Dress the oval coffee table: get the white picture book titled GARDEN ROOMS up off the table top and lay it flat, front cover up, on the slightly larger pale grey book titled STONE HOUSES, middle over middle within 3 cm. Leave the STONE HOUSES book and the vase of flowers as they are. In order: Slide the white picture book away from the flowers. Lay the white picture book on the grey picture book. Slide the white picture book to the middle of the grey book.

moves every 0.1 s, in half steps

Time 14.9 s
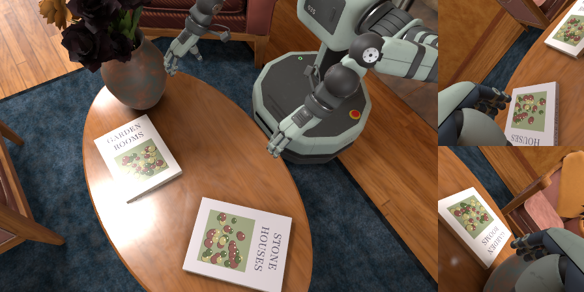C562 R475696422499600500415499447081t513490603i518589604m503590605r489590602e522615487 L542685353499600499585501553081t513510603i518411604m503411605r489410602e625637362

R496504500t502499500i500499500m500499500 L496502500
Rt500499500m500487501
Ri500487503m500485501 L496502500
Rt499500500i502485503m499487501
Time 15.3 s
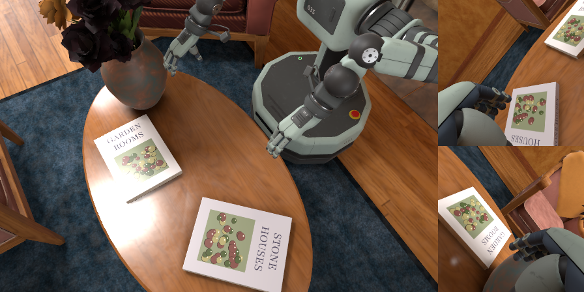C562 R474696422499600500415499447078t513489603i518582606m503577606r489590602e522615487 L541685353499600499585501553081t513510603i518411604m503411605r489410602e625637361

Ri503484502m499485498
Ri502484501m500485498
Ri501484500m501485497
Ri499485499m501486496
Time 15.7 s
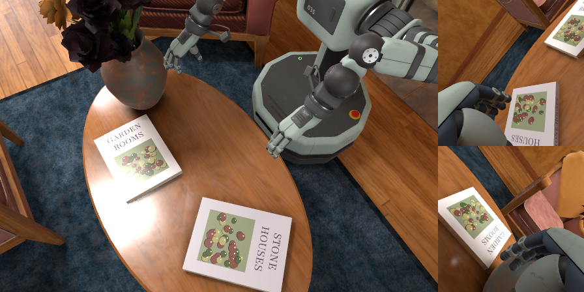C562 R474696422499600500415499447059t513489603i520561608m503560604r489590602e522615487 L541685353499600499585501553081t513510603i518411604m503411605r489410602e625637361

Ri499485497m501487495
Ri498485496m501487494
Ri498486495m501488493
Ri498486494m500489492
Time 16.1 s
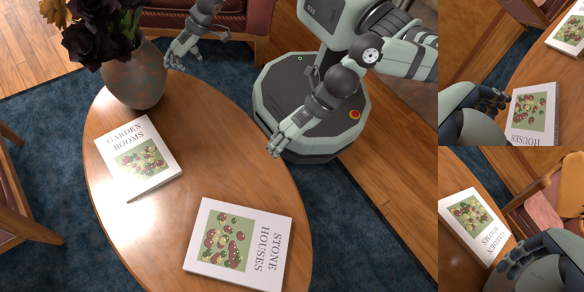C562 R474696422499600500415499447042t513489603i518543603m504544596r489590602e522615487 L541685353499600499585501553081t513510603i518411604m503411605r489410602e625637361

Ri498487493m500489491
Ri499490494m500490491
Ri500494495m500491491
Ri500496496m500492490
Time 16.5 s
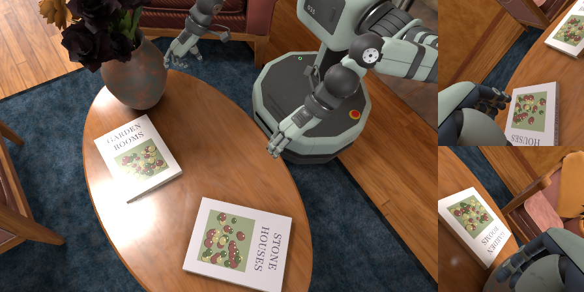C562 R474696422499600500415499447030t513489603i517531595m504531585r489590602e522615487 L541685353499600499585501553081t513510603i518411604m503411605r489410602e625637361

R494504497i500497496m500493490
R494506497i499498496m500494489
Ri499498496m500495490
Ri499498496m500497491
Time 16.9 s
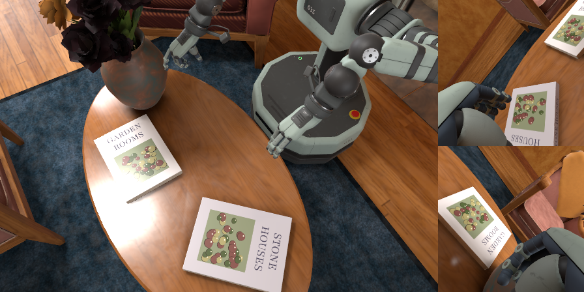C562 R474697422499600500415499447024t513489603i516528590m504524572r489590602e522616487 L541685353499600499585501553081t513510603i518411604m503411605r489410602e625637361

Ri500498496m500500494
Ri500498496m500501495
R496508500i500499496m500502496e518486518 L496508500e524508503
R496520500i500499496m500502496e518498518 L496520500e524518503
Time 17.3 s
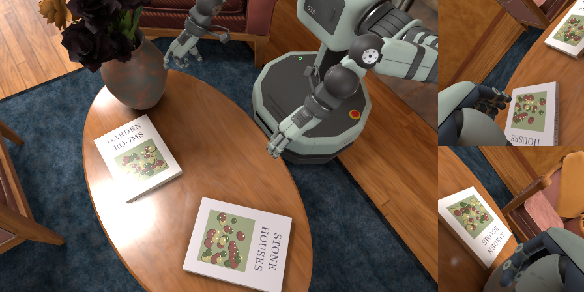C562 R474698422499600500415499447024t513489603i516526585m504525565r489590602e522616487 L541686353499600499585501553081t513510603i518411604m503411605r489410602e625637361

R496534500i500499496m500502496e518510518 L498532500e522532503
R498544498i500499496m500502496e518520516 L496542500e522542503
R498554498i500499496m500502496e516526516 L496552500e522548501
R496556500i500500496m500502496e514528514 L496556500e522548501
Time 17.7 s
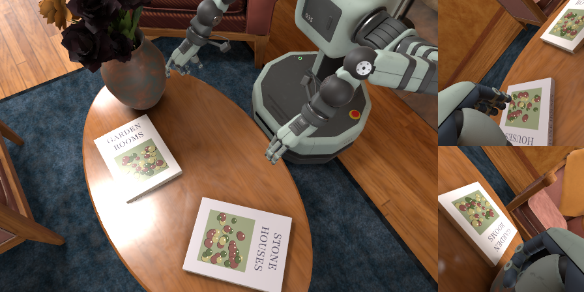C562 R474707422499600500415499447025t513489603i516525580m504528560r489590602e522624487 L541695353499600499585501553081t513510603i518411604m503411605r489410602e625645361

R496550500i500500496m500503497e516524516 L498550502e522546501
R496546500i500500496m500503497e518522516 L498546502e522544503
R498544498i500500496m500503497e518524516 L496544500e522544503
R496546500i500500496m500503497e518524516 L496546500e520544502
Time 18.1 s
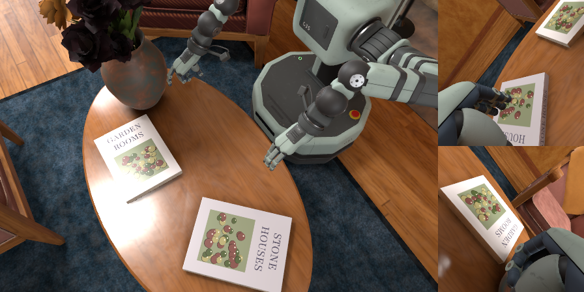C562 R474716422499600500415499447027t513489603i516525574m504532555r489590602e522633486 L541705353499600499585501553081t513510603i518411604m503411605r489410602e625654361

R496544500i500500496m500503498e518524518 L496542500e520544502
R496544500i500501496e518524518 L496542500e520544502
R498546498i500501496e516526516 L496546500e520544502
R498546498i500501496e516524516 L498546500e520544502
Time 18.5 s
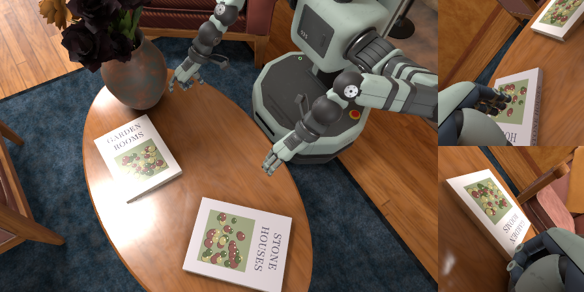C562 R474725422499600500415499447028t513489603i516526569m504534554r489590602e522642487 L541714353499600499585501553081t513510603i518411604m503411605r489410602e625664361

R498544500i500501496e516524516 L498544500e520542502
R496542500i500501496e518522516 L498542500e520542502
R496544500i500501496e516524516 L496544500e520542502
R496544500i500502496e516524516 L496544500e520542502
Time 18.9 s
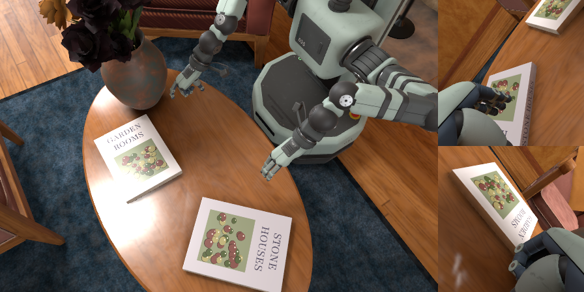C562 R474734422499600500415499447029t513489603i516527564m504534554r489590602e522650487 L541722353499600499585501553081t513510603i518411604m503411605r489410602e625672361

R498542500i501502497e518524516 L496540500e518542504
R498532500i501502497e522520519 L498530502e519538506
R498520500i501502497e520508519 L498518500e517524506
Ri500502497
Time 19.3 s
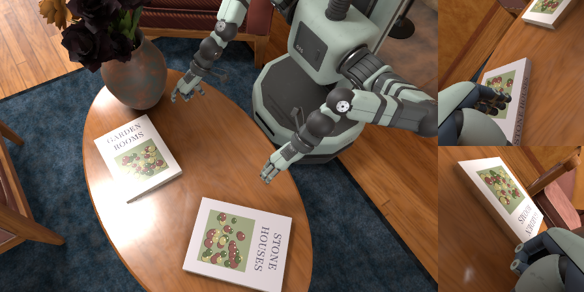C562 R474739422499600500415499447030t513489603i517530560m504534554r489590602e523658487 L542727353499600500585501553081t513510603i518411604m503411605r489410602e625680361

Ri500502497 L496502500
Ri500502497
Ri500502497
Ri500503497
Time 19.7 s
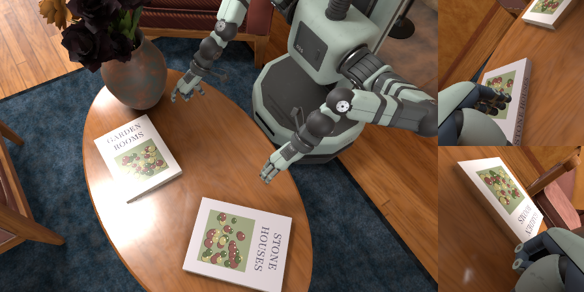C562 R474739422499600500415499447032t513489603i517532556m504534554r489590602e522658487 L541727353499600499585501553081t513510603i518411604m503411605r489410602e625680361

Ri500503497e506488521
R498504498e484496532
Re465506542
R496502498e458514543
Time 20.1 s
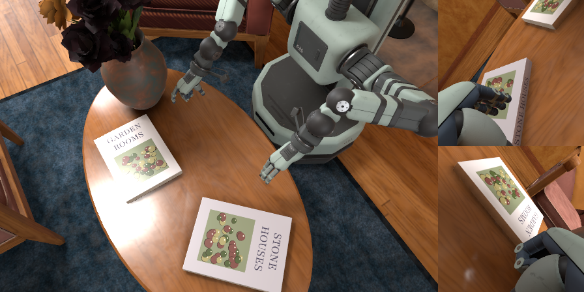C562 R474739422499600500415499447033t513489603i517535554m504534554r489590602e517660490 L541727353499600499585501553081t513510603i518411604m503411605r489410602e625680361

Re459518541
R496502498e459524537
Re460526533
R498502498500500500500e462530530
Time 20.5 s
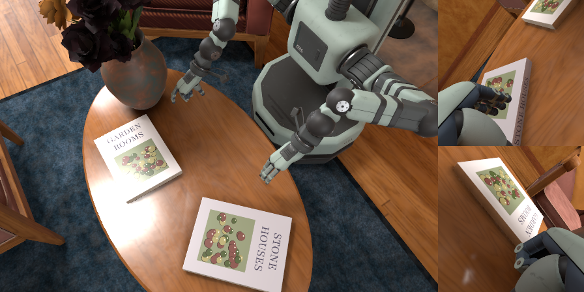C562 R474739422499600500415500448033t512489603i517535554m504534554r489590602e506668495 L541727353499600499585501553081t513510603i518411604m503411605r489410602e625680361

Re465534526
Re465538522
R496502500e468540518
R496502500498500500500e472540515
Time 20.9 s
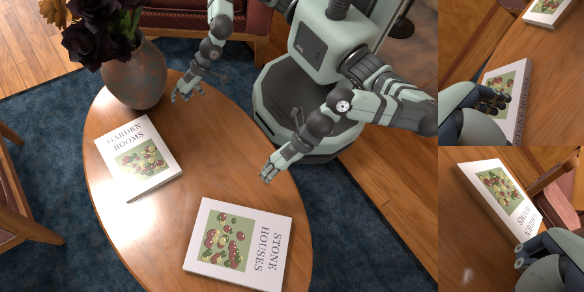C562 R474739422499600500415500448033t512489603i517535554m504534554r489590602e498679497 L541727353499600499585501553081t513510603i518411604m503411605r489410602e625680361

Re480530512
R496502498500500500500
hold
R498504498
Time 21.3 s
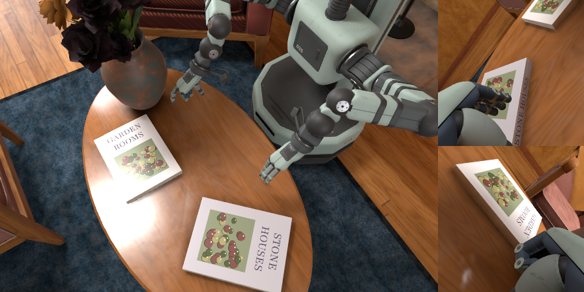C562 R474739422499600500415499447033t512489603i517535554m504534554r489590602e495684497 L541727353499600499585501553081t513510603i518411604m503411605r489410602e625680361

hold
hold
R498506498494500501500 L490504501
R498508498485500504500e502480536 L482504500502500500500
R496510500473502507500 L472504501504500500500
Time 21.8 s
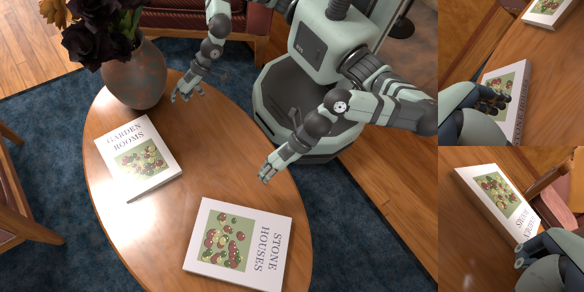C562 R474740422497600495415495448033t513489603i517535554m504534554r489590602e495684499 L540728353499600500585501553081t513510603i518411604m503411605r489410602e624679362

R496510498465502508500 L464504500504498502500
R495512495463502508500 L458506501504498502500
R495512495461502507500 L458508501506500503500
R495512495461504505500 L458508501506500503500
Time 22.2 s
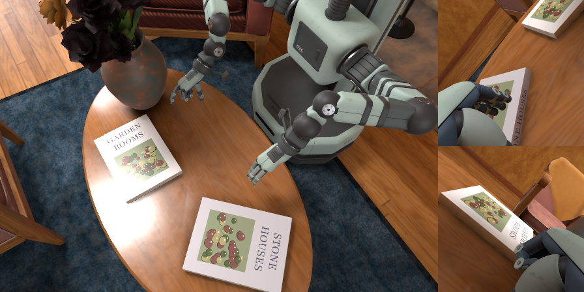C562 R473741420490594467415475454033t512489603i517535554m504534554r489590602e491688510 L531729353497600504584501554081t513510603i518411604m503411605r489410602e618678362

R493512495460506501500 L457508503506500503500
R493512495460506499500 L455508503504498502500
R491512495462506499500 L455512503504498502500
R491512493462508497500 L453512502506498503500
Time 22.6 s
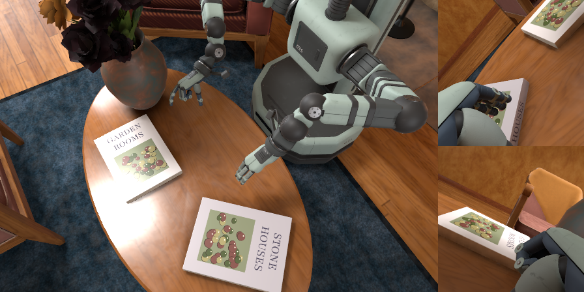C562 R472742419488583445413465465033t512489603i517535554m504534554r489590602e488697518 L524730354495600506584501554081t513510603i518411604m503411605r489410602e611677363

R489510493462510495500 L451512502506500503500
R489508493463514493500 L451514502506500503500
R487508492465516492500 L453514504506498503500
R487510490467518488500e495532507 L451516504505498505500
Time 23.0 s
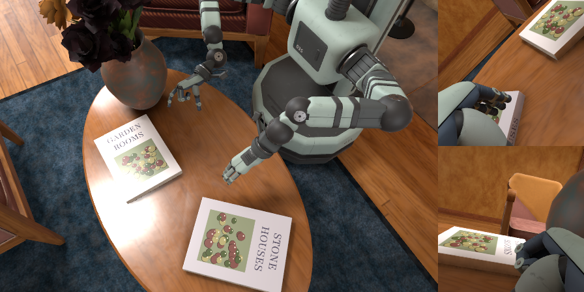C562 R470743416485565425409462486033t512489603i517535554m504534554r489590602e486705522 L513732355493599511583500555081t513510603i518411604m503411605r489410602e602677364

R485508490467520488500e494528499 L451516504
R485508488469524486500 L451518504504500502500
R483508488471526486500 L453516506506498503500
R483508488475528487500 L455518505506498503500
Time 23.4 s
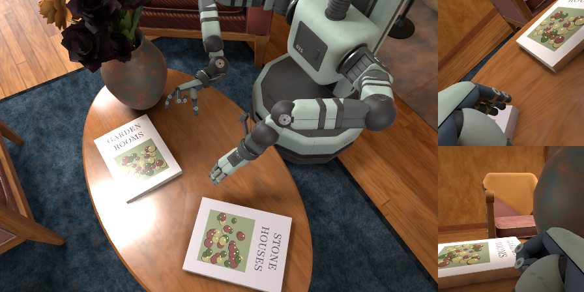C562 R467743414478551417405469506033t512489603i517535554m504534554r489590602e485711519 L504735356491599513583500556081t513510603i518411604m503411605r489410602e594679365

R481508490477530487500 L455518505506500503500
R479506487479532487500 L455518507506500503500
R479506487481532488500 L457518507504498502500
R479506489481532488500 L457518505504498502500
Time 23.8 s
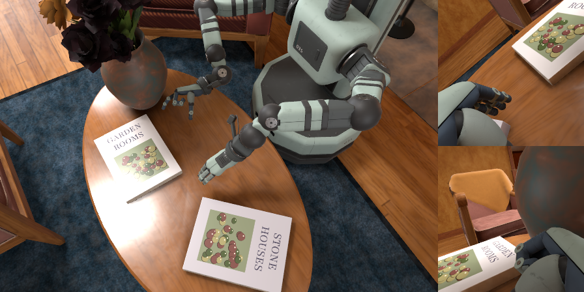C562 R463743412461540417408481534033t512489603i517535554m504534554r489590602e486722511 L495738358489598517583500556081t513510603i518411604m503411605r489410602e586681367

R477508491483534488500 L459518505504500502500
R475508489485536488500 L459518505504500502500
R475510489487536488500 L461520505504498502500
R475510491487536490500 L459520507504498502500
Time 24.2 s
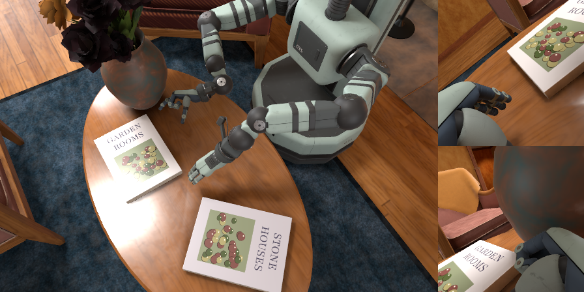C562 R458744410446536424417492555033t512489603i517535554m504534554r489590602e489734502 L488741359487597519582500557081t513510603i518411604m503411605r489410602e579684369

R475510491487536490500 L459520507504498502500
R475508491487536492500 L461518507504500502500
R475510491489536493500 L461518505504500502500
R477508493491532495500 L467518504504500500500
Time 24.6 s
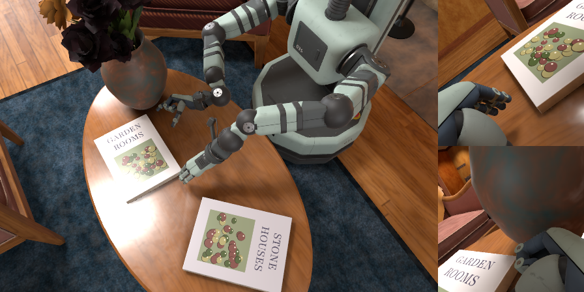C562 R453745409430534437434502575033t512489603i517535554m504534554r489590602e493737491 L480744360485597522582500557081t513510603i518411604m503411605r489410602e572688372

R480508496494524497500 L473514503
R488504497496514500500 L484510500
hold
R498504498
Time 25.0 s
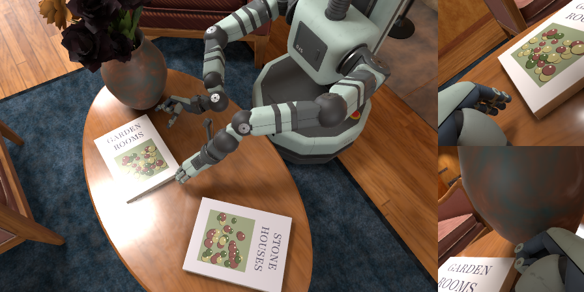C562 R450745409423532444443505582033t512489603i517535554m504534554r489590602e495737486 L477746361485596522582499557081t513510603i518411604m503411605r489410602e569690374

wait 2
L496502500
L494504499
R499504496
L494506497
hold
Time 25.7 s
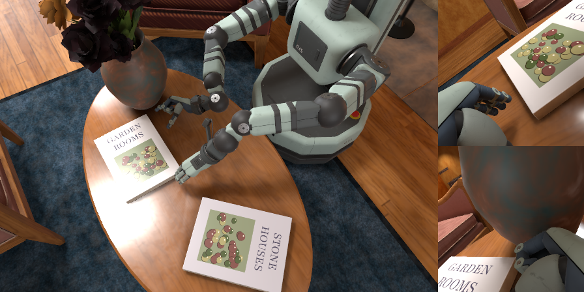C562 R450745409424532444443505582033t513489603i517535554m504534554r489590602e495737486 L477746361485596522582500557081t513510603i518411604m503411605r489410602e569690374

hold
hold
R479522506498516504500 L496518498
R461538509495530507500 L498532498
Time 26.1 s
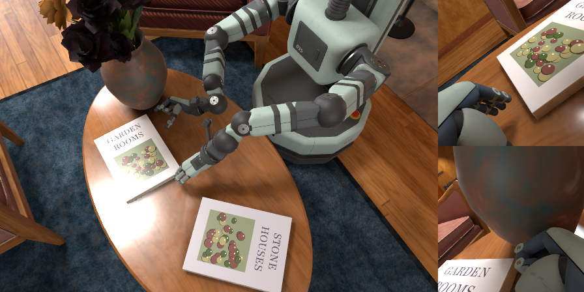C562 R449746410421531447446505584033t513489603i517535554m504534554r489590602e495736485 L477747361485596522582500557081t513510603i518411604m503411605r489410602e569690374

R451542502495530509500 L498540498502500500500
R453532492495522509500 L496534500e518504482
R457520489497514506500 L494528499
R462516485500508502500 L494524499
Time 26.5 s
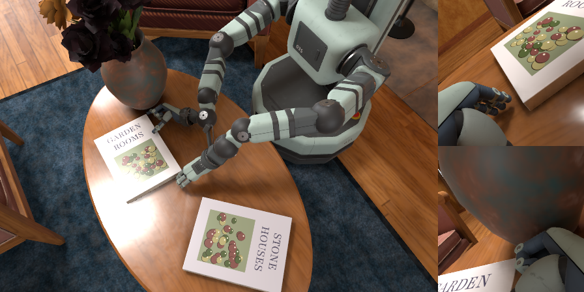C562 R439752410411524461461505592033t513489603i517535554m504534554r489590602e500734476 L477754361485596523582499557081t513510603i518411604m503411605r489410602e569694372

R464510481500502500500 L494514501
R468508478500496498500
R484506480500494498500 L493504505
R500506482500492500500 L491504509
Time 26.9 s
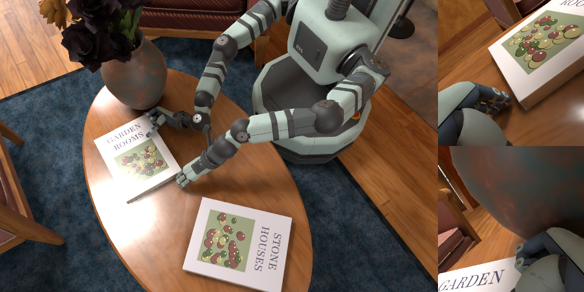C562 R435752407412524459459505591033t513489603i517535554m504534554r489592602e504733470 L476755362485596523582499557081t513510603i518411604m503411605r489410602e569695373

R510504481500488500500 L489504511
R513504479500484500500r500496501 L489504511
R513504479500484500500r500492503 L489502511
R510504481498486500500r501487504 L489502511500500500500
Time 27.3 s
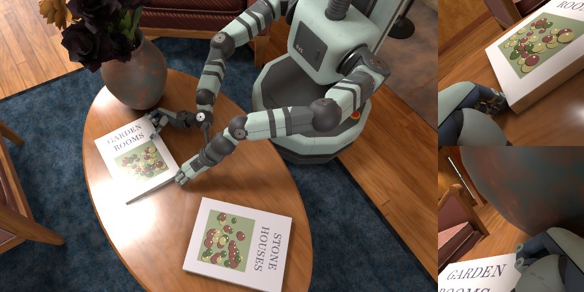C562 R437752404416524451451504587033t513489603i517535554m504534554r489597599e501733474 L475755363485596522581499558081t513510603i514409603m503410605r489410602e567695374

R508504483498490498500r501486504
L491504509i505502501
Li506503502
Li507504502
Li508505502
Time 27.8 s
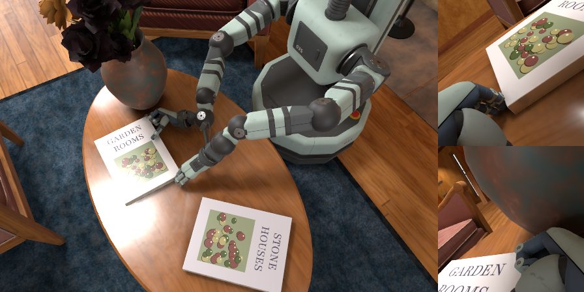C562 R437753404417525449449505586033t513489603i517535554m504534554r489595600e500733475 L475755363484596522580500559081t513510603i513408603m503410605r489410602e567695374

R506504487498498500500 L493502511i508505503
R510504485498494500500 L495502511i509505502
R516502484498488500500 L497502510i509505502
R524502485498480498500 L501502508
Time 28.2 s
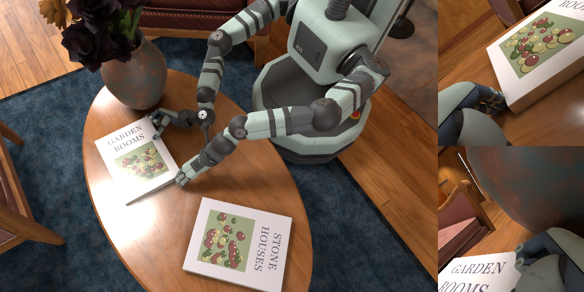C562 R439753403420524445445504583033t513489603i517535554m504534554r489597599e499733477 L475755363484596522580500560081t513510603i514408603m503410605r489410602e567695374

R532502486498474498500 L509500507i508507503
R542502489498466498500r501486505 L517500508i508508503
R547500492498460498500 L524500505i509510504
R553500496498458498500 L529500508
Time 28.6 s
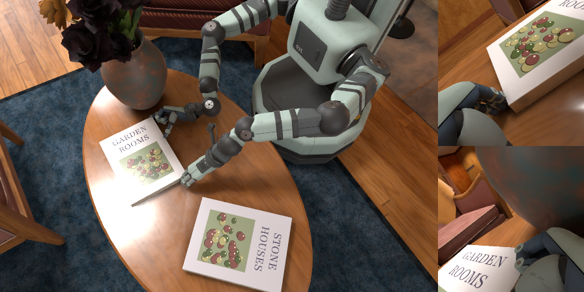C562 R445753403432525431429504571033t513489603i517535554m504534554r489600598e493732488 L480755362484596522580499560081t513510603i515408603m503410605r489410602e572693371

R556500501500458498500 L535500508i509510504
R562502506500456496500 L543500513i509510503
R563502510500456496500 L546500516
R569502514502456496500 L552500520
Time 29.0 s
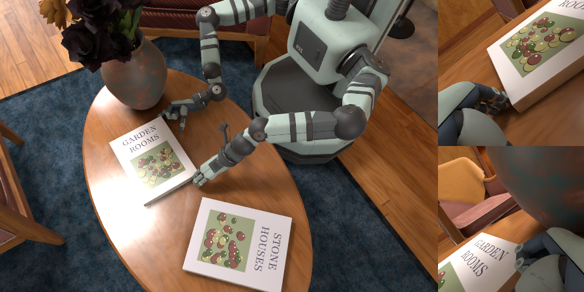C562 R458753406457528414411504546033t513489603i517535554m504534554r488602597e488728502 L491755363484596522580500560081t513510603i518412605m503410605r489410602e581691365

R574502517504456497500 L557502525i508507502e572482471
R582502524504456497500 L565502530e578488469
R587502529505456495500 L571500533i508506502
R593502534507458495500 L576500538
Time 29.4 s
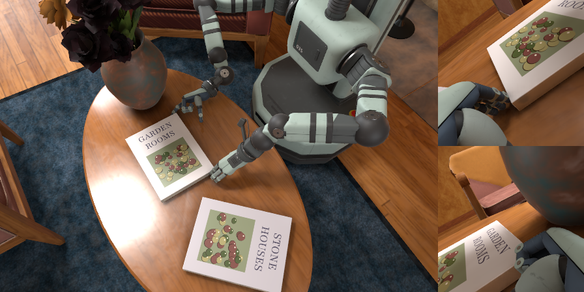C562 R471753412479532408403504523033t513489603i517535554m504534554r488602597e485720515 L503755366484596522580499560081t513510603i518412604m503410605r489410602e593690360

R594502536508460497500e502470567 L579500542i507507502
R594502538508464497500 L581502546i507506502
R592502536506470497500 L579502548
R579502528506476497500 L565502542
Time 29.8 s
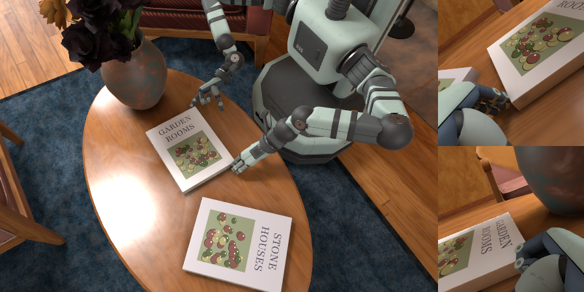C562 R491753423501539408400504501033t513489603i517535554m504534554r487602597e486716526 L522755374484596522580499560081t513511603i518412605m503410605r489410602e607689357

R562502522504482499500 L550502532i507505502
R532502518502486500500 L533502508
R506502521504486502500 L522500487i507504501
R491496527507482507500 L517500474500506500500
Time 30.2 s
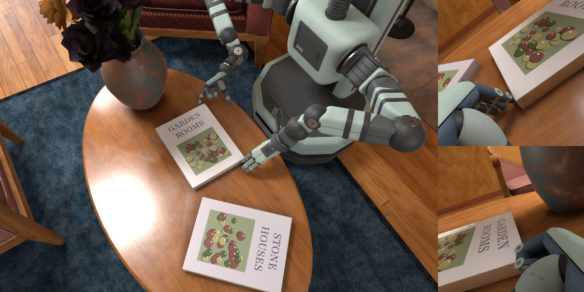C562 R495753427506542410400503494033t513489603i517535554m504534554r488594601e487715532 L529755375484596523581499559081t513511603i522416606m503410605r489410602e615690356

R488494531511478511500 L516498472i504499500
R491496521509484509500 L508500481i497494498
R495502509 L503502492i495493498
Rr500499500 Li494495498
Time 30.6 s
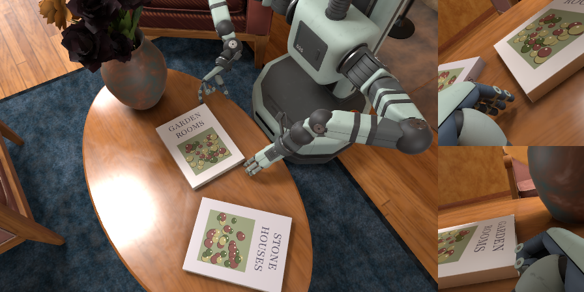C562 R494752432513548413401498484033t513489603i517535554m504534554r490583604e490712541 L531754371485596522582500557081t513511603i521413605m503410605r489410602e620692356

Li496497499
hold
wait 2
R498502502
hold
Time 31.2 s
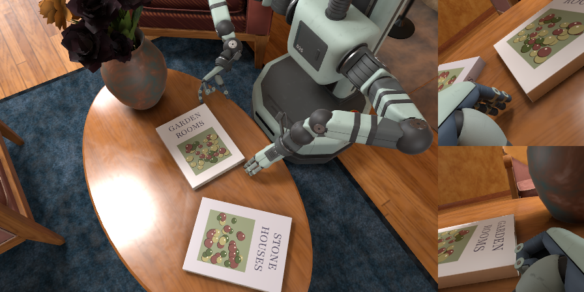C562 R494752432513548413401498484033t512489603i517535554m504534554r490583604e490713541 L531754371485596522582500557081t513511603i518411604m503410605r489410602e620692356

R498504500
hold
hold
R492500497506496501500t500514501i500498523m500506531r500493498 L496504498
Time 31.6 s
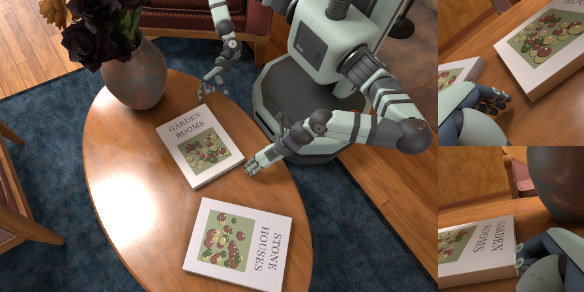C562 R494752432513548413401498484033t512489603i517535554m504534554r490583604e490713541 L531754371485596522582500557081t513511603i518411604m503410605r489410602e620692356

R485496494512494503500t500511501i501518546m499545551r500497498 L492504497
R473494493519492506500t500505501i503548548m498548546r499502499e503454494 L485504492
R467494492525490507500t500496500i501551529m499542521r499509500e501452488 L477504489
R463496489527490507500t500492499i499537506m501522501r500509500 L468504484
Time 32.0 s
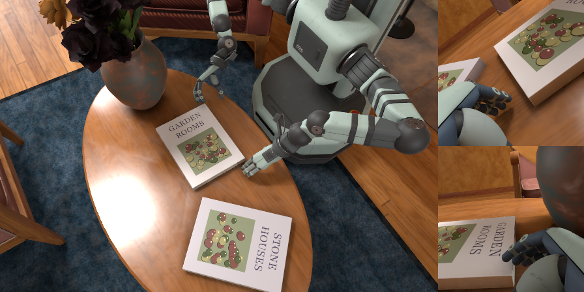C562 R490750431516558420403496478065t512497605i519572606m503576606r489583603e489706539 L529754370485596523582499557081t513511603i518411604m503410605r489410602e618692356

R461498489527490509500t500493499m500513500r500507500 L460504481
R461502489529490510500t500495499i500508498m500509500r500504500 L454506478
R463502487529490510500 L451506476e480500502
R465504488527490507500 L449506474e477500503
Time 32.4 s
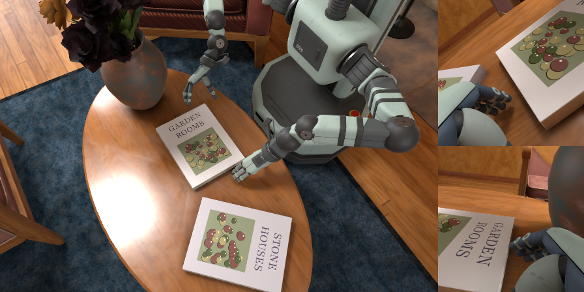C562 R482750429517574435405495470081t512490603i518589604m503589606r489590602e489698532 L520754366485596522582500557081t513511603i518411604m503410605r489410602e610691356

R465506486527490507500 L449506474
R464508485529490508500 L449504474
R466512484529488510500 L453506476
R466516484527488509500 L460506479502500500500
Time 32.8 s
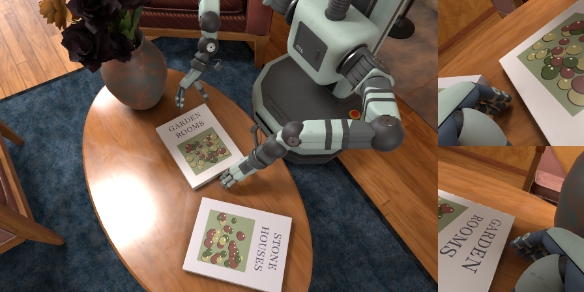C562 R475751427517586452408497462081t512490603i518589604m503589606r489590602e489693523 L511755360485596522582500557081t513511603i518411604m503410605r489410602e601691357

R466518484527490509500 L468504484
R468520482527490509500 L477504489
R470522482527490507500 L485504494
R474522485521492507500 L492504497
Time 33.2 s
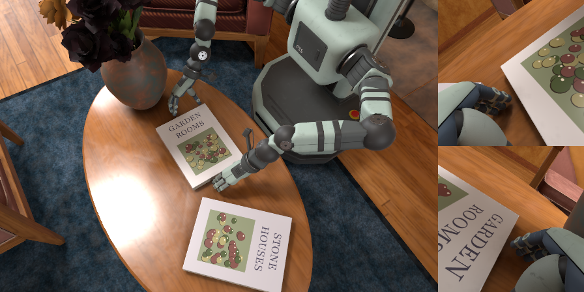C562 R470754424514594469411498455081t512490603i518589604m503589606r489590602e490690512 L506755358485596523582499557081t513511603i518411604m503410605r489410602e597691358

R479520489515494506500
R489512495508496503500 L498502498
R494506497
hold
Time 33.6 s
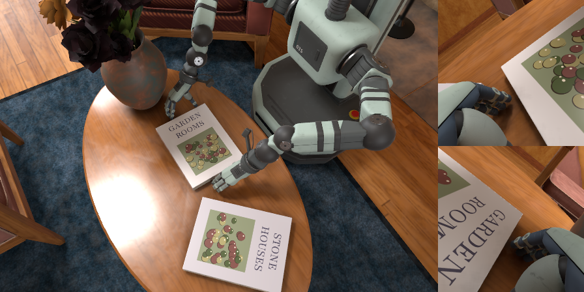C562 R466757423512597478413500451081t512490603i518589604m503589606r489590602e490690508 L506755358485596523582499557081t513511603i518411604m503410605r489410602e597691358

hold
hold
hold
hold
L498504498
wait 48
R503506490498500498500 L493504509
R508506483495500495500 L488506519
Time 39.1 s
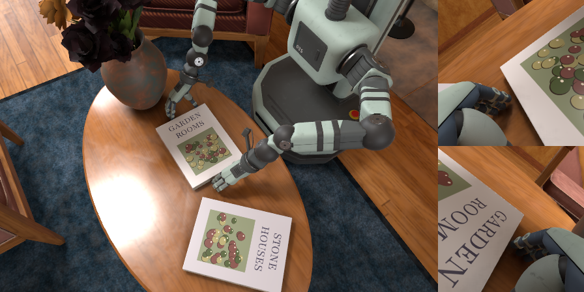C562 R467757422513597477413500451081t512490603i518589604m503589606r489590602e490690507 L505755359485596523582499557081t513511603i518411604m503410605r489410602e597691358

R511506477 L483506524
R511504475 L483504524
R513502473t502500500i501500500 L483502524
R516504472i503500500 L481504526t505500500i502500500
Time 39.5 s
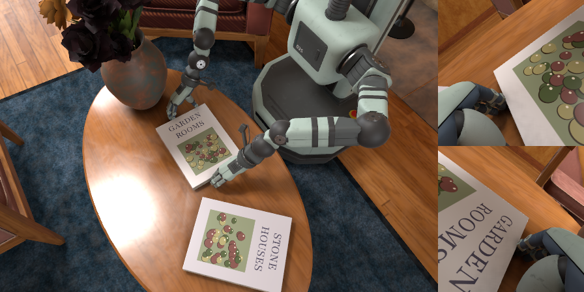C562 R468757420513596477412500453081t505489602i512589604m503589606r489590602e491690505 L503755362485596522581499558081t505511602i513410604m503410605r489410602e594691360

R516504472t508500501i506500501 L481504524t509500501i505501501
R516504472t512500502i508500501 L483504524t512500501i507501501
Rt515501502i510500501 Lt515499502i509501501
Rt517501502i512500501 Lt517499502i510501501
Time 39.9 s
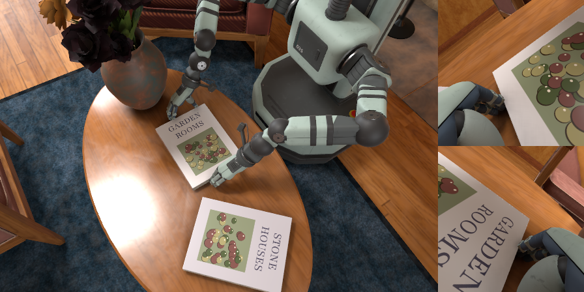C562 R468757419512596477411500454081t502489602i510590603m501590606r489590602e491690503 L503755362485596522581499559081t502511602i511410603m502410605r489410602e593690360

Rt520501502i513499501 Lt518499502i511502501
Rt522501502i513499501 Lt521499502i512502501
Rt523501501i514498501 Lt523498502i513502502
Rt525502501 Lt524498501i513502501
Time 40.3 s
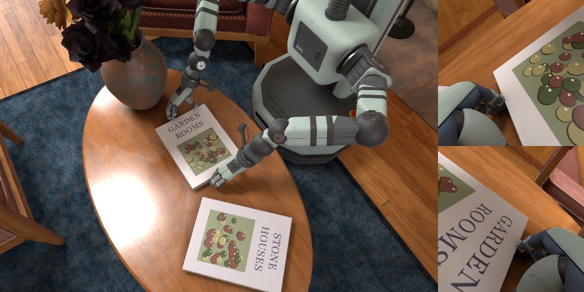C562 R468757419512597477411500454081t505489602i512589604m502590606r489590602e491690503 L503755362485596522581499559081t504511602i512410603m502410605r489410602e593690360

R519502474t526502501i514498501 L485502526i513502501
R521494474t526503501i514498501 L482494528t526498501i514503502
R522482472t527503501i515498501 L482484528502506502500i514504502
R522466472t527503500 L482466528t529498500i515505502
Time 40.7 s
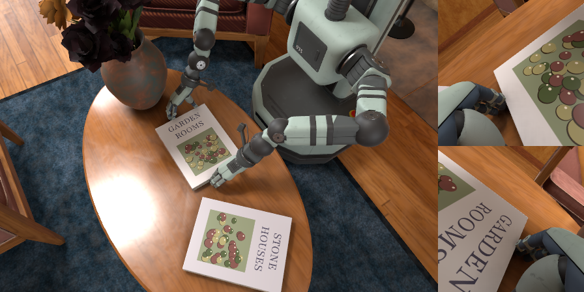C562 R468757419513597478411501454081t507490603i514589604m503590606r489590602e491689504 L503755362486597522581498559081t505510603i513409603m503410605r489410602e593690360

R520450470i515498501 L482450528t528499500i515505502
R520446472t527502500i514497501e512468503 L480444530t528498500i515505502
R520452470t528502499i514497501 L480454530t528498500i514505502
R520466470i515497501 L480466530e509480505
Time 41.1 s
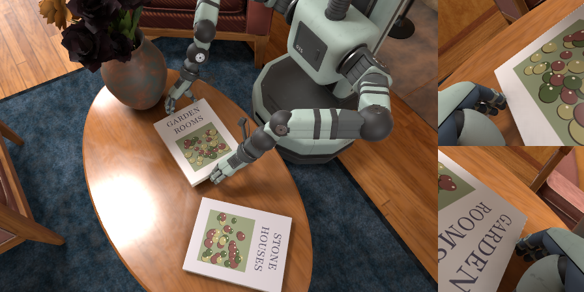C562 R468748420513597478411501454081t507490603i515590604m503590606r489590602e492686505 L503747362486597521580499559081t506510603i514410604m503410605r489410602e594685362

R520476470i515496501 L480476530i514506502
R520484470i516496501 Lt528498500i515506502
Rt527502499i516495501
Rt526502499 Lt529498500
Rt525502500i516494502 Li516507502
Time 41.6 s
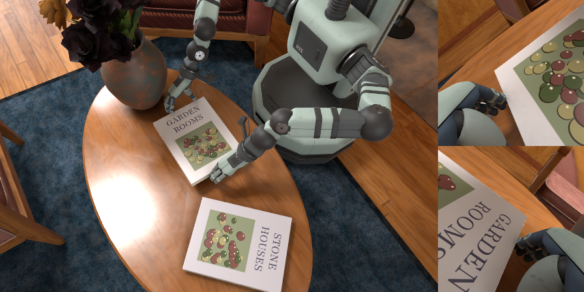C562 R468746420513597478411501454081t508490603i516590603m503590606r489590602e493685505 L503745361486597521580498559081t506510603i515410604m503410605r489410602e594685362

Rt524502500i517494502
R522492468 Lt528497500i516507502
Lt528497499i516508502
R524492465t526502500i518494501 L482490528t529497499
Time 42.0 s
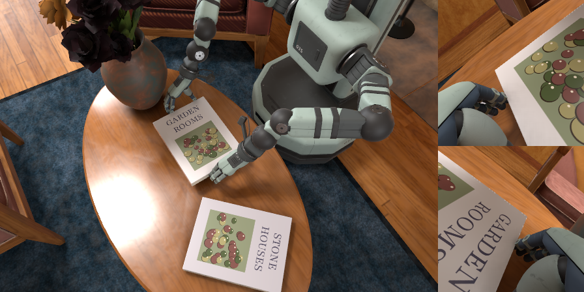C562 R468746420513597478411502455081t507490603i515590604m503590606r489590602e493684505 L503745361486597521580499560081t508511603i516410604m503410605r489410602e594685362

R534490452490492497500i518494501 L493488511t530497499i517508502
R547490431489492495500i518494501 L507488491503506504500t530496499
R562488407485490494500i519494501 L524488469503504504500
R572488390483490494500 L534486452503504504500t529495499
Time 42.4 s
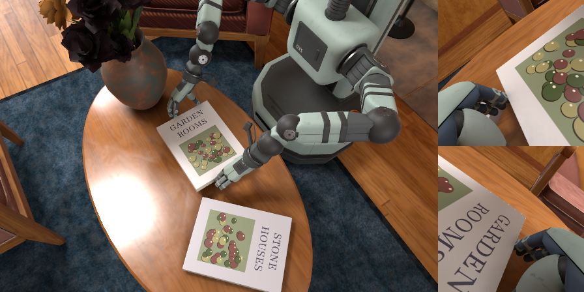C562 R472746413515596475411502454081t507489602i516588604m503590606r489590602e494685500 L509744354486597521580498560081t510512603i518411604m503410605r489410602e600686360

R579486383481490492500t527504500 L539486444503504504500
R579488381481490490500 L539486442503504504500t528494499i516507501
R579490383481488490500t528504500i519495501e526504433 L539488442503504504500
R581492381481488492500t528505500e531506431 L537488442501504504500
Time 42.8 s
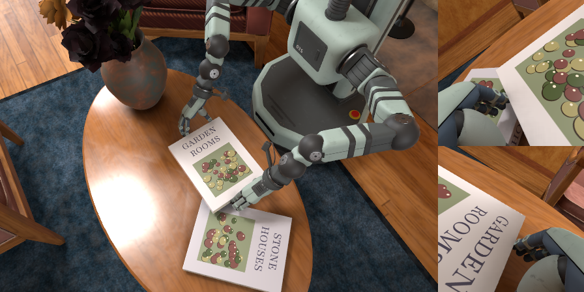C562 R481745397519593469412502452081t506489602i516589604m503590606r489590602e498686487 L520743339485597521579499562081t511512603i518412604m503410605r489410602e612689357

R583492383481490492500e537504428 L537490442502504502500i516506501
R585492381481492490500e541508428 L537490442502504502500t527493499
R585496383481490490500t527505501e545510429 L537492442503504504500t527493500i516506501
R585498381481490490500t526505501 L536494440503504504500t526493500
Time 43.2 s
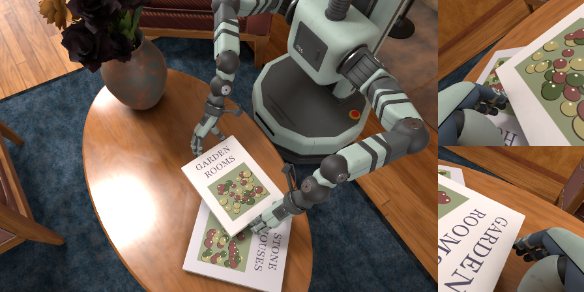C562 R493744379525589462414503450081t506490603i516590604m503590606r489590602e504691473 L533743322485597521577499563081t510511603i518411604m503410605r489410602e618691356

R585498381481490490500t527505500 L536496440502504502500t524494500
R585500385481490490500t527504500 L533496442502504502500
R581502397483492490500t528504500 L528496451i516509502
R573502410485492492500t529504500i518492502 L519498464502506502500
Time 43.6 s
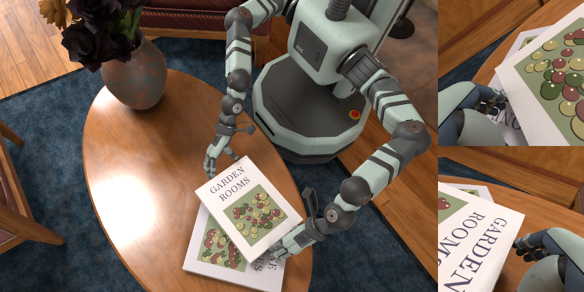C562 R504745359531584455415503447081t506491603i517591604m503590606r489590602e514696460 L547743303484596520575499566081t509509603i518409603m503410605r489410602e620693355

R562506425487492492500t528504500 L505502478t524495500i516510502
R554514438489492495500 L495508491t523496500
R546522455i517492501 L485514508i516511502
R540524467t527505500 L477520519
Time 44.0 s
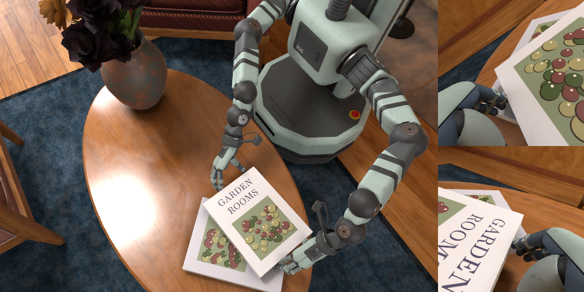C562 R509747351533581452416503447081t507490603i518589604m503590606r489590602e520701455 L552746296484597520574499567081t509509603i517410604m503410605r489410602e618694355

R536522472 L473518525t522495501
R536520472t526507501 L471514525i517510502
Rt524508502 L473508525t522494501i517510502
Ri516496501 L473508525504510502500
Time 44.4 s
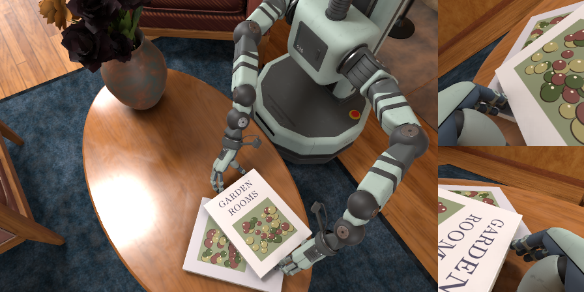C562 R508751351533581451415502447081t508488602i519587605m503590606r489590603e520703454 L552748296483597519574500567081t508511603i516411604m503410605r489410602e619696354

R540506473t523509502
Rt523510502i515496500
L475508525t523493501
Ri515495501
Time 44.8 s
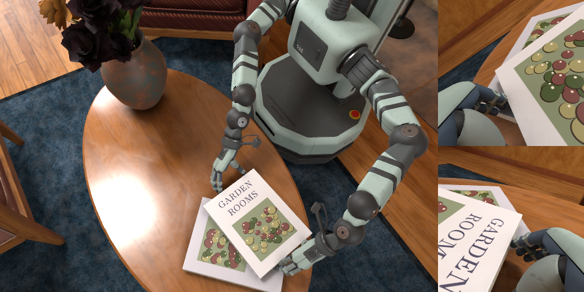C562 R508751351533581452415503447081t509489603i519589604m503590606r489590602e520703454 L552749296483597519574500567081t508511603i516411604m503410605r489410602e619696354

Rt523509502i514495501 Li517509501
R535506474 L477508521t521492502
R528506485t522509502 L485508510t520492502i518509501
R518506498i513495501 L494508497i518508501
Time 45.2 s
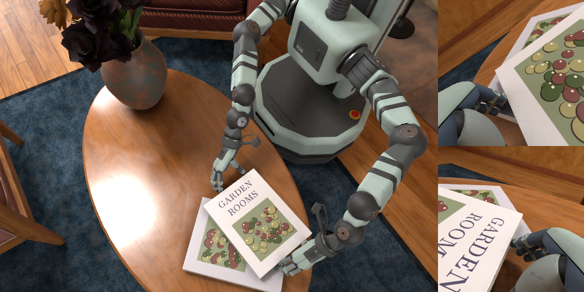C562 R509751351534581452416503446081t510490603i520589604m503590606r489590603e519703455 L552749296483597519575500567081t509510603i516411604m503410605r489410602e618696354

R509504507t520509501 L501506488
R501498512t517508501i509494501 L506504485t514492501i513507500
R492490515t513507500i505495501 L508496481502504500500i508503499
R488480519t509503500i501497501 L510486487t505497500i504499498
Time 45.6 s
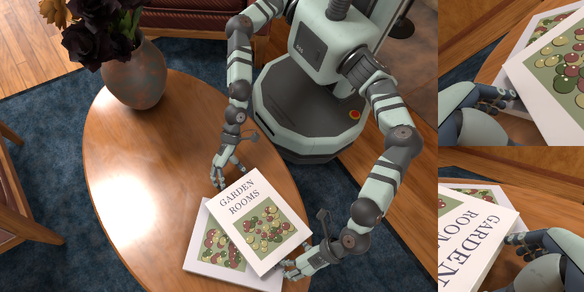C562 R508751355535580451417502444078t526496605i530583606m503590606r489590603e513701460 L554749292483596521577500564076t526503605i531419606m504410605r489410602e616697354

R483462526t505500499i495503500e473460537 L507468523495502495500t499501500i499494498e556480507
R479444536t488494500i490506499 L506458565489502493500t490507499i489491498
R482426546t486493499i490506498 L503460593487504492500t490508498i488492498
R487416555t485494499 L504474599487504492500t490506498i490494498
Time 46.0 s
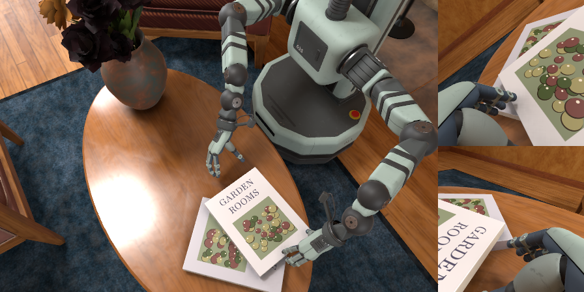C562 R505739363535580451417502444081t522492604i521586605m503590606r489590603e508693468 L556741303486598516577501564081t519508604i523415606m503410605r489410602e627694356

R497416554t491497499i497503499 L502486599489502493500t494503499
R504420551 L501492603491502493500
R509438539 L501498603491502493500t498501500
R507458527 L501504603491502493500
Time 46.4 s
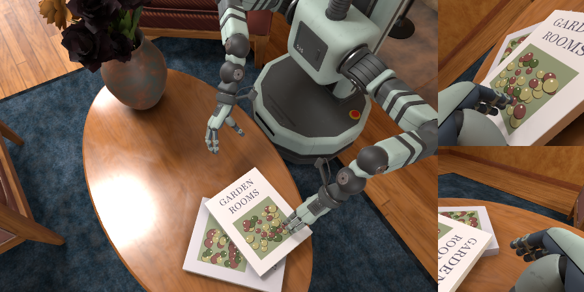C562 R506723373535580451417502444081t513490603i518589604m503590606r489590603e505682478 L557739324491599508578502563081t513511603i518414605m503410605r489410602e639696358

R504480513 L500510601491502493500
L500516601491502493500
L498528598489502493500
L495536588489502493500
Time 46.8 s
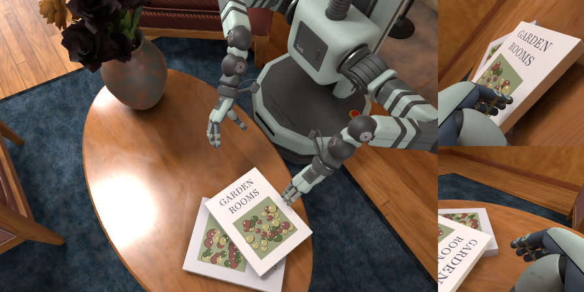C562 R507720375535580451417502444081t513489603i518589604m503590606r489590603e505681479 L557742345496600501578503562081t512511603i518414605m503410605r489410602e641696358

L491544559
L488542529
L484528502
L478512483
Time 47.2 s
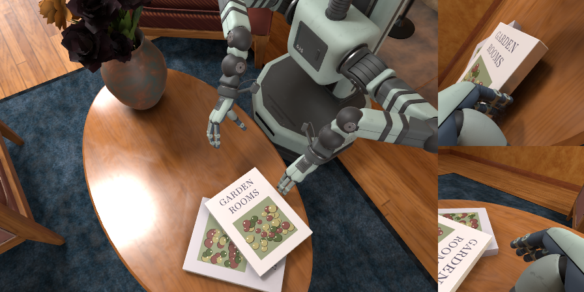C562 R507720375535580451417502444081t513489603i518589604m503590606r489590603e505681479 L555749352498600498579503562081t512511603i518414605m503410605r489410602e637694358

L469504470
L462504461
L459504455m499494499
L457502454m499493499e486498498
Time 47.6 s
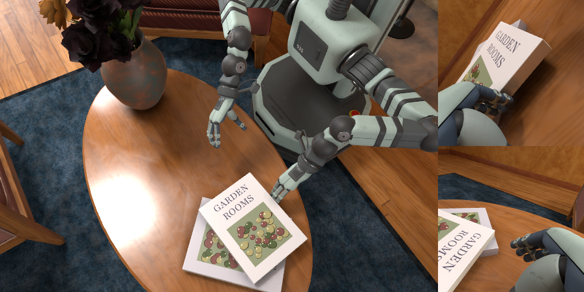C562 R507720375535580451417502444081t513489603i518589604m503590606r489590603e505681479 L550750346498600498579503561081t512511603i518414605m504415606r489410602e632692357

L459502457m499492498
L461502457
L468500466m500493498
L475502475
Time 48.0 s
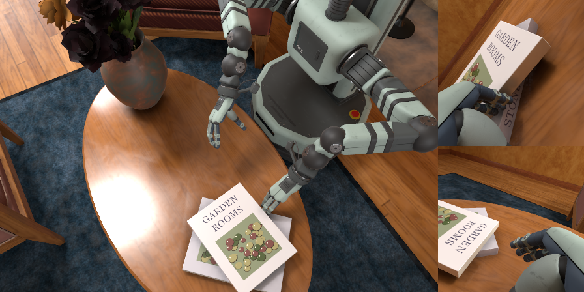C562 R507720375535580451417502444081t513489603i518589604m503590606r489590603e505681479 L542750337498600498579503561081t512511603i518414605m503411605r489410602e625690357

hold
L498500500
L512492516m499494498
L521480527
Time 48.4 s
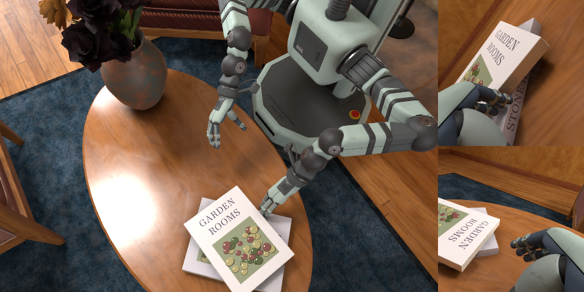C562 R507720375535580451417502444081t513489603i518589604m503590606r489590603e505681479 L542749337498600498579503561081t512511603i518414605m503406604r489410602e625690357

L528458536m500502501
L530436538m501505501
L532418536
L528414534
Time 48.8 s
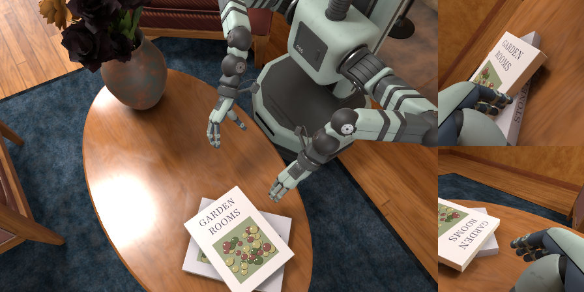C562 R507720375535580451417502444081t513489603i518589604m503590606r489590603e505681479 L548736344497600498579504561081t512511603i518414605m504410605r489410602e632687359

L523428527
L514450520m500500501
L505476511500500498500
hold
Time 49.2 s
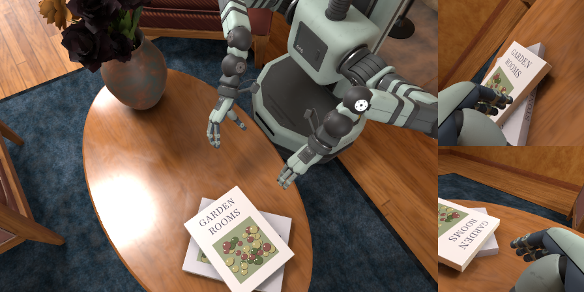C562 R507720375535580451417502444081t513489603i518589604m503590606r489590603e505681479 L552725349497600498579503561081t512511603i518414605m504410605r489410602e634682362

hold
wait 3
L496500500
hold
hold
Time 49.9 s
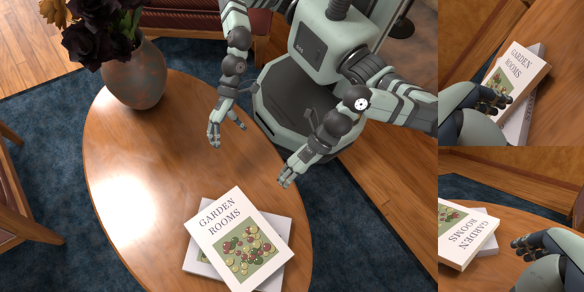C562 R507720375535580451417502444081t513489603i518589604m503590606r489590603e505681479 L552724349498600498579503561081t512511603i518414605m504410606r489410602e634682362

hold
hold
hold
hold
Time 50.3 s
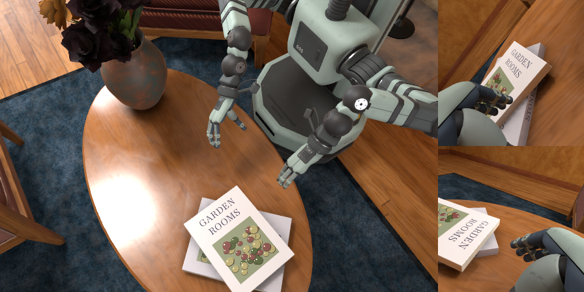C562 R507720375535580451417502444081t513489603i518589604m503590606r489590603e505681479 L552724349498600498579503561081t512511603i518414605m504410606r489410602e634682362

hold
hold
hold
hold
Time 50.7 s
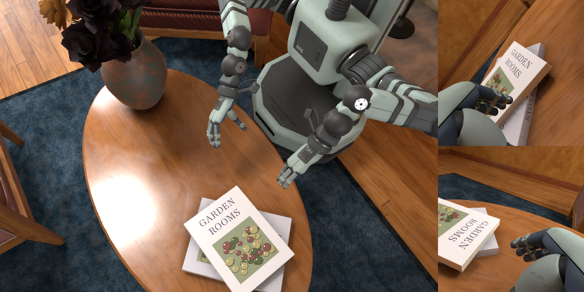C562 R507720375535580451417502444081t513489603i518589604m503590606r489590603e505681479 L552724349498600498579503561081t512511603i518414605m504410606r489410602e634682362

done
